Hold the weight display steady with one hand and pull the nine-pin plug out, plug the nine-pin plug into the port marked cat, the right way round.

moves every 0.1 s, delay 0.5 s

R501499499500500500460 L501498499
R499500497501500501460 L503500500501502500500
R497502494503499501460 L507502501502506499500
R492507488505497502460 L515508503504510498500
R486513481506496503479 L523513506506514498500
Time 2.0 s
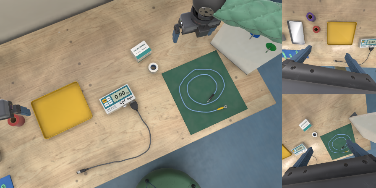C578 R542686341500600500597500524110e659647293 L395686271500600500597500524110e352648153

R480519474508496503500 L531519508508517497500
R477522469508497503500 L535521509508517497500
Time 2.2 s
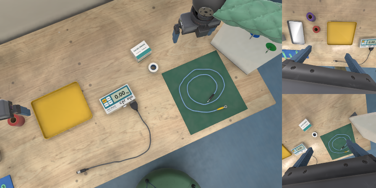C578 R542686341500600500597500524097e659647293 L395686271500600500597500523110e352648152

R474524466508496504500e489512505 L538524510507518497500
R473524466508496504500 L539525510507518497500e502507519
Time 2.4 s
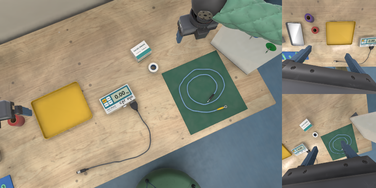C578 R541687339499600503597500525057e659648293 L397688272502600503599498517110e352649152

R474523467508496503500 L538524510507517496500e502505518
R474523466508496503500 L539523510508517496500e502505518
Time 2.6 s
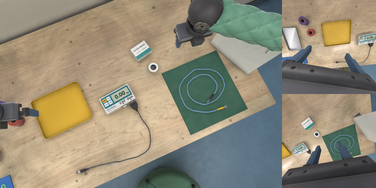C578 R537691334497600509596501528054e659650293 L403692273504600507600496505110e352650153

R474526464507496504500 L539525509508518497500e503510521
R474522466508496504500 L538523510508518497500e504510523
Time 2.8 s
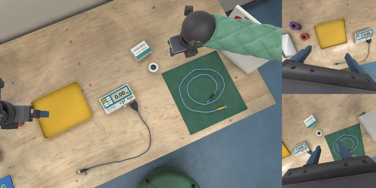C578 R531697327494599514595501531054e658652294 L410697276507599512599494491110e352652155

R474524466508496504500 L539524509508518497500e503510523
R473524466508496504500 L539524510508517496500
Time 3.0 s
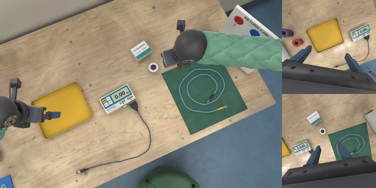C578 R525701321491598520594501533054e655653295 L418702278511598515597492479110e352653158

R474524466508496503500 L539524510508517496500
R474526466508496503500 L539524509507517497500
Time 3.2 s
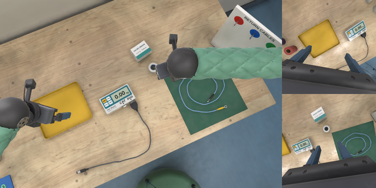C578 R520707314489596525593502536054e652655296 L426707280516597519594491467110e353654161

R476524469508496504500 L537523508507518497500
R478524471508496504500 L536521508508518497500
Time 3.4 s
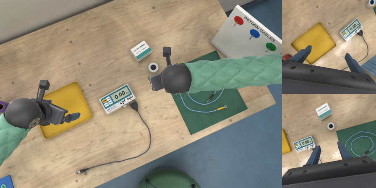C578 R514712307485594530592502539054e648659298 L433713282520596522589492454110e353656164

R481519475508496503500 L531518506508517497500e506512520
R484516479508496503500 L526514504508517497500e506510517
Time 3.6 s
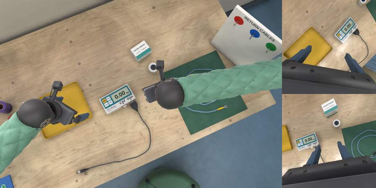C578 R508717300483592535591502541054e642662299 L441718285526594524582492443110e354659168

R489509486507496503500 L518508503507515497500
R493506490505497503500 L512505502505512497500
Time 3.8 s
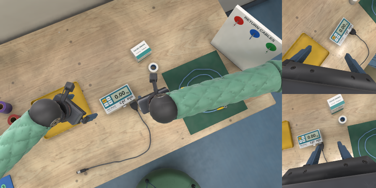C578 R503723294479590540590501544054e637666301 L449723286530592525574494433110e355661173

R497503494503498502500 L507502501503507498500
hold
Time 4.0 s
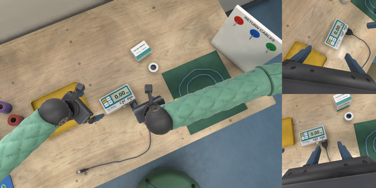C578 R499727288476587544589501546054e631670302 L455728288535590526565496424110e356664177

hold
hold
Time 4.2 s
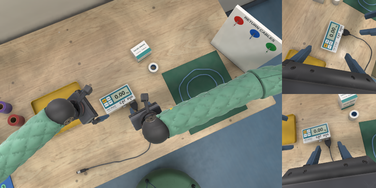C578 R496730286473584548587500549054e628672302 L459730289540588526556499417110e357665178

hold
hold
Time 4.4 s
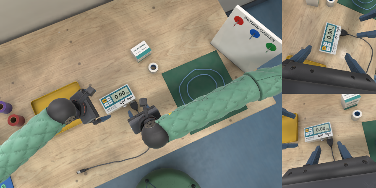C578 R495731284471582549587500550054e627674302 L460731289543587525551500414110e357666179

R502498499 L502498498
R502497499 L502497498
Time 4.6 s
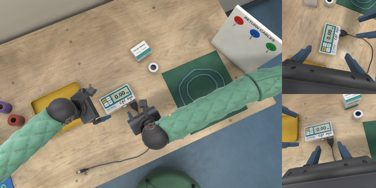C578 R495731284471582549586500550054e627674302 L460731289543586526551500414110e357666179

hold
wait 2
R501502500500500500491 L502502499500501501486
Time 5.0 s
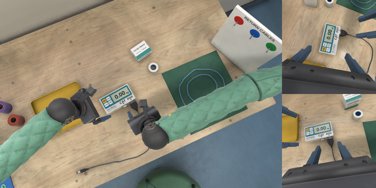C578 R495731284471582549586500550054e628674302 L460731289543586526551500414110e357666179

R501506501 L502507500
R500512503 L503515501
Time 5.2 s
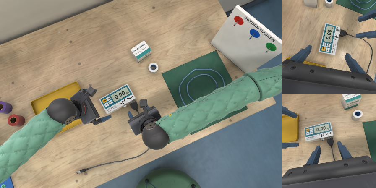C578 R495730284471582549586500550054e628673302 L461730289543586526551500414110e357666178

R500518505e499509499 L504522502
R499523506 L508528503
R498525507 L510529505e507511518
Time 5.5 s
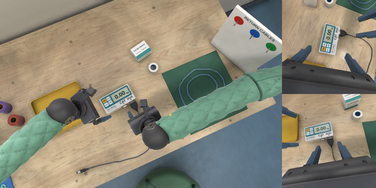C578 R495730284471582549586500550054e628674302 L460730289543586526551500414110e357666179

R497524508 L511526505e507512517
R496521509 L510519505e507510516
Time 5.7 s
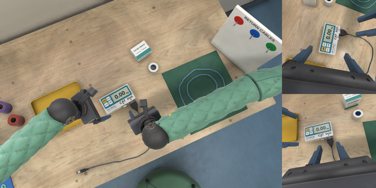C578 R495732285471582549586500550045e628675302 L461733289543587525550500413096e357668179

R496516508501500500500 L509513502
R497513506 L506507501500500500467
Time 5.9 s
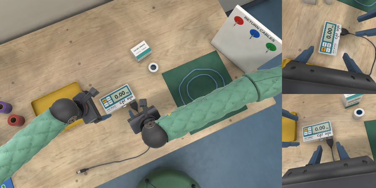C578 R495737286471582549586500550045e628677301 L461738290543587525550500413096e358670181

R498508504
R499504503
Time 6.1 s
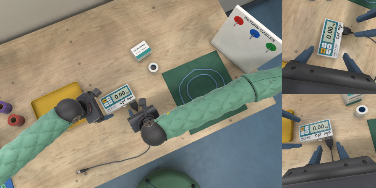C578 R494742288471582549586500550045e627680301 L463744291543587525550500413096e359672184

hold
hold
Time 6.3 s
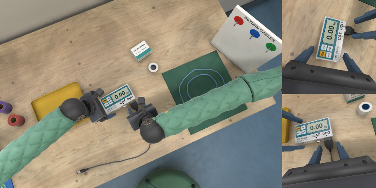C578 R493747290471582549586500550045e626682301 L465748292543587525550500413096e360673186

R501499499500501501473
hold
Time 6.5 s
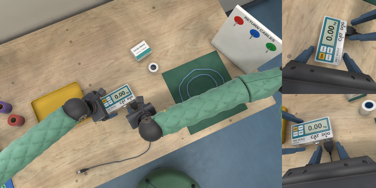C578 R492749291472582550586499550045e626684300 L466750292543587525550500413083e360674187

R501499499500500500500
hold
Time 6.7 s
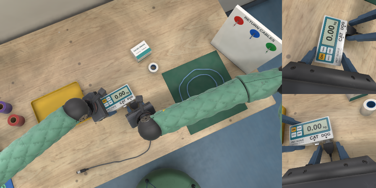C578 R492750292472582550586499550045e626684300 L466750292543587525550500413075e360674187

hold
hold
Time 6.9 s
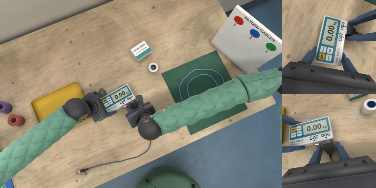C578 R492750292471582550587500550045e626684300 L466750292543587525550500413075e360674187

hold
hold
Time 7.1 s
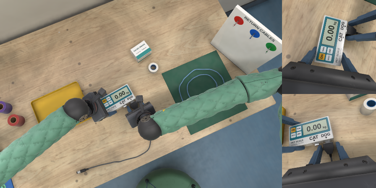C578 R492750292471582550587500550030e626684300 L466750292543587525550500413075e360674187

R502498497
R504498495
R505498492
R507499491
R507499490e501500500
R508499489 L498499503501497501500
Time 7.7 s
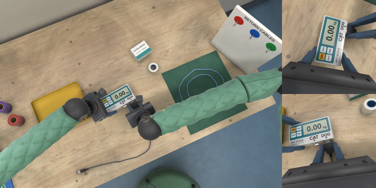C578 R492750292472582550587500550029e626684300 L466750292543587525550500413075e360674187

R507498490
R504498494
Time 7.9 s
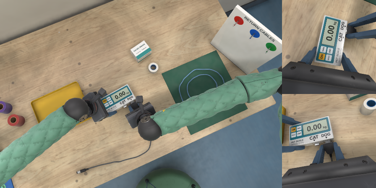C578 R492750291471582550587500550029e626685300 L467750292544587524549499413075e361674187

hold
hold
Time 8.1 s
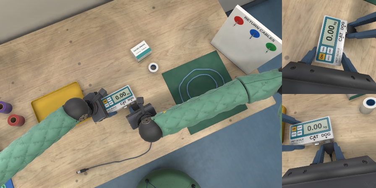C578 R493750290471581550587500550029e627685300 L467750292544587523547499412075e361674187

hold
R498498498
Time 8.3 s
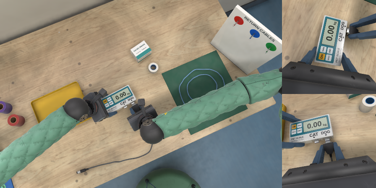C578 R494750288471582550587500550029e627684300 L466750293544587524549500413075e361674187

R495498497
R490499495
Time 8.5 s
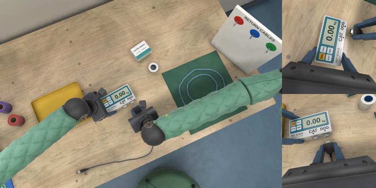C578 R495750287472582550587500550029e627685300 L466750293543587525549500413075e361674187

R486499494
R483499493e478503502
R483499494e479502502
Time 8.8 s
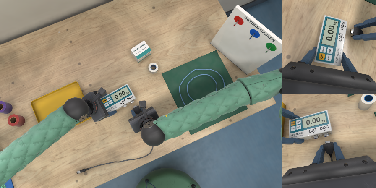C578 R495750287472582550587500550029e627685300 L466750293543587525549500413075e360674187

R489498499500501500500e485502501
R495498502e492503500
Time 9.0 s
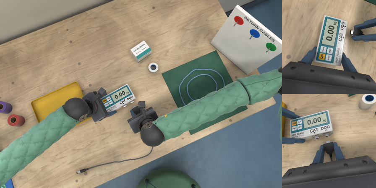C578 R493750286472582550587500550029e625685300 L466750293543587525550500413075e360674187

R499498502e498502500
Re499501500
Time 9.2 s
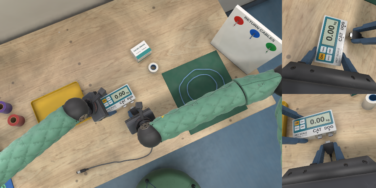C578 R490750285472582550587500550029e620686301 L466750293543587525550500413075e360674187

hold
hold
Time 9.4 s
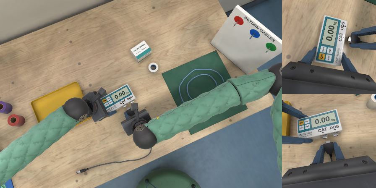C578 R486750284472582550587500550029e617686301 L466750293543587525550500413075e361674187

R501499500
R501499501
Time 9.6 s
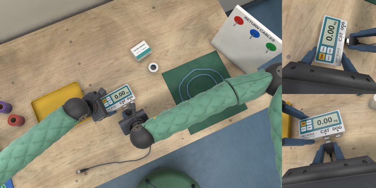C578 R485750285472582550587500549029e617686301 L466750293543587525549500413075e361674187

R500499502
R500499502
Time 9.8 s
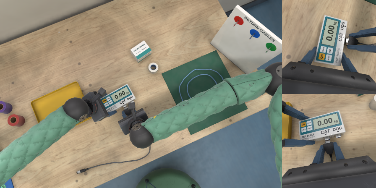C578 R485750285472582550587500549029e617686301 L466750293543587525550500413075e360674187

R499499503 L502499498500501500500
R499499504 L502499497500502500500
R498499505 L503499496
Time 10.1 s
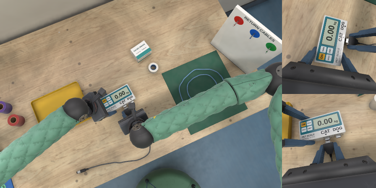C578 R485750285472582550587500549029e617686301 L466750293543587525550500413075e361674187

R498499506 L504499495500503500500
R497499507501500501500 L504499494500505500500
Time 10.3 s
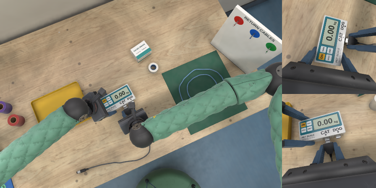C578 R485750286472582550587500549029e616686301 L466750293543587525550500413075e360674187

R497499507 L505499493
R497499506
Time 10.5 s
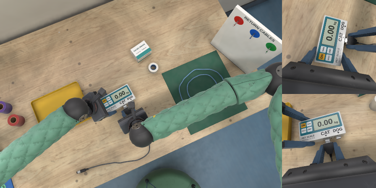C578 R484750286472582550587500549029e616686301 L466750293543587525550500413075e361674187

R498499506
hold
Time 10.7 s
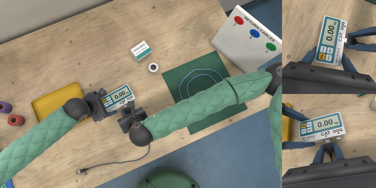C578 R484750287472582549587500549029e616686301 L466750293543587525550501413075e360674187

hold
R500499503 L505499494
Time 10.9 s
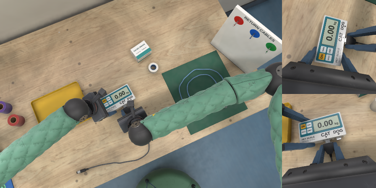C578 R484750287472582549587500550029e616686301 L466750293543587525549501413075e360674187

R501499501 L504499496499503499500
R502499499e499500500 L503499497499502499500
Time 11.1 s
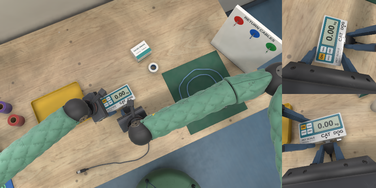C578 R484750287472582549587500549029e616686301 L466750293543587526550502413075e360674187

R503499498 L502499499499500500500
R503499497
hold
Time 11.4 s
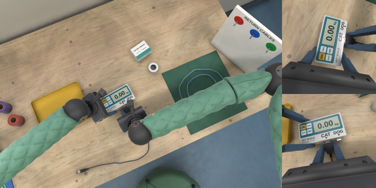C578 R484750287472582549587500549029e616686301 L466750293542587526550502413075e360674187

R502499498
hold
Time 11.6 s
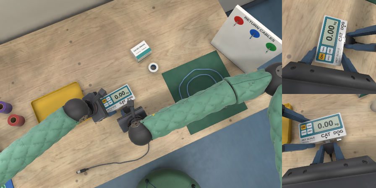C578 R484750287472582550587500549029e616686301 L466750292543587525549501413075e360674187

hold
R501499500
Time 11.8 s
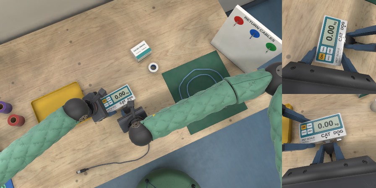C578 R484750287471582550587500549029e617686301 L466750292543587525549500413075e361674187

R500499501500500500517 L500499500500499500521
hold
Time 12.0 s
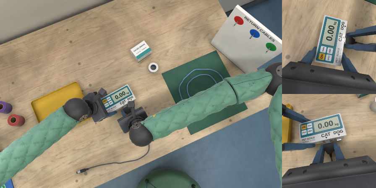C578 R484750287471581550587500549029e617686301 L466750292543587524549500413075e361674187

hold
hold
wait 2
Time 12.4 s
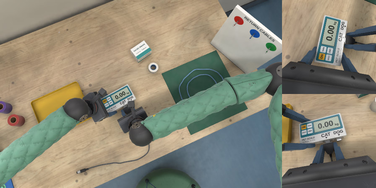C578 R484750287471582550587500549036e617686301 L466750292543587524549500413075e361674187

R502497499500500500508 L501497499500500500509
R503494496 L499493498
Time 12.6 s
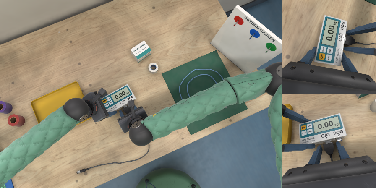C578 R484750287471582550587500549046e617686301 L466750292543587525550500413096e361674187

R505488493 L496488497
R507477487e501490502 L491478494
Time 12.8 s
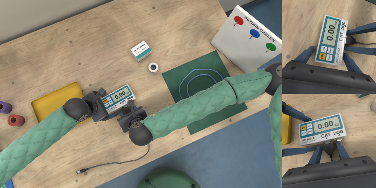C578 R484751287471582550587500549046e616686301 L466750292543587525550500413096e360674187

R510465483e501483503 L487468491
R510453482e501476504 L485457490
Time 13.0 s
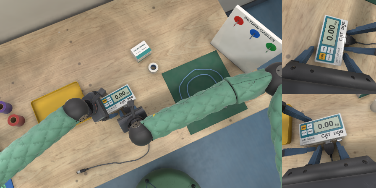C578 R484750287471582550587500549046e617686301 L466750292543587525550500413105e360674187

R510448484e502474504 L487453491
R508451488e500475503 L489456493
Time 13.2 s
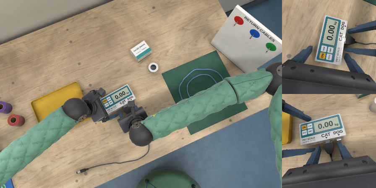C578 R485749286471582550587500549054e617685301 L465748292543587525550500413105e360673185

R506462490e499482502 L493465495
R504474494e498488501 L496476497
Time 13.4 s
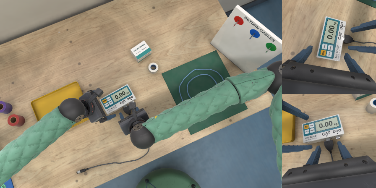C578 R486742283471582550587500549054e617682302 L462742290543587525550500413105e358671182

R503483496e500492501 L498485498
R502491498 L499492498
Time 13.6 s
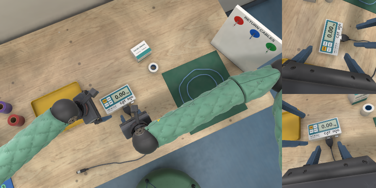C578 R488731280471581550587500549054e618676303 L459733289543587525550500413105e357667178

hold
hold
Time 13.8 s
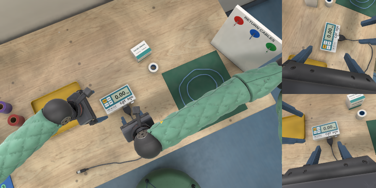C578 R489723278471581550587500549054e618671303 L457725287543587525550500413105e356664175

hold
hold
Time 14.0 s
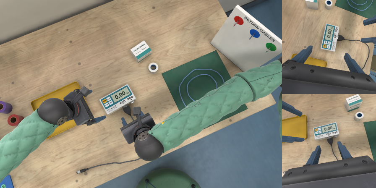C578 R490720277471582550587500549054e618669304 L457722287543587525550500413105e356663174

hold
hold
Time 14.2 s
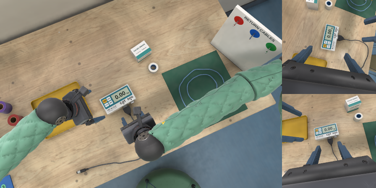C578 R490719277471582550587500549054e618669304 L456722287543587525550500413105e355663174

hold
hold
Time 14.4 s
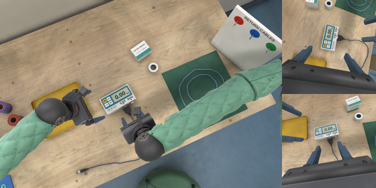C578 R490719277471582550587500549054e618669304 L456722287543587525550500413105e355663174

hold
hold
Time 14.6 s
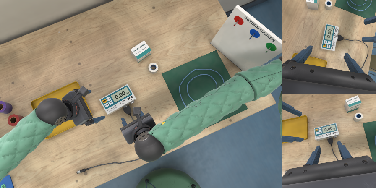C578 R490719277471582550587500549054e618669304 L456722287543587525550500413105e355663174

hold
hold
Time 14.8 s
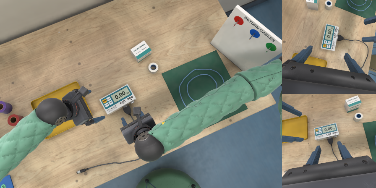C578 R490719277471582550587500549054e618669304 L456722287543587525550500413105e355663174

hold
hold
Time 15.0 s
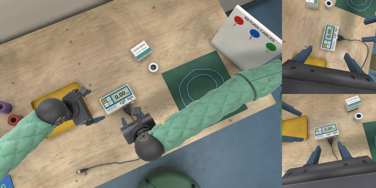C578 R490719277471582550587500549054e618669304 L456722287543587525550500413105e355663174

done
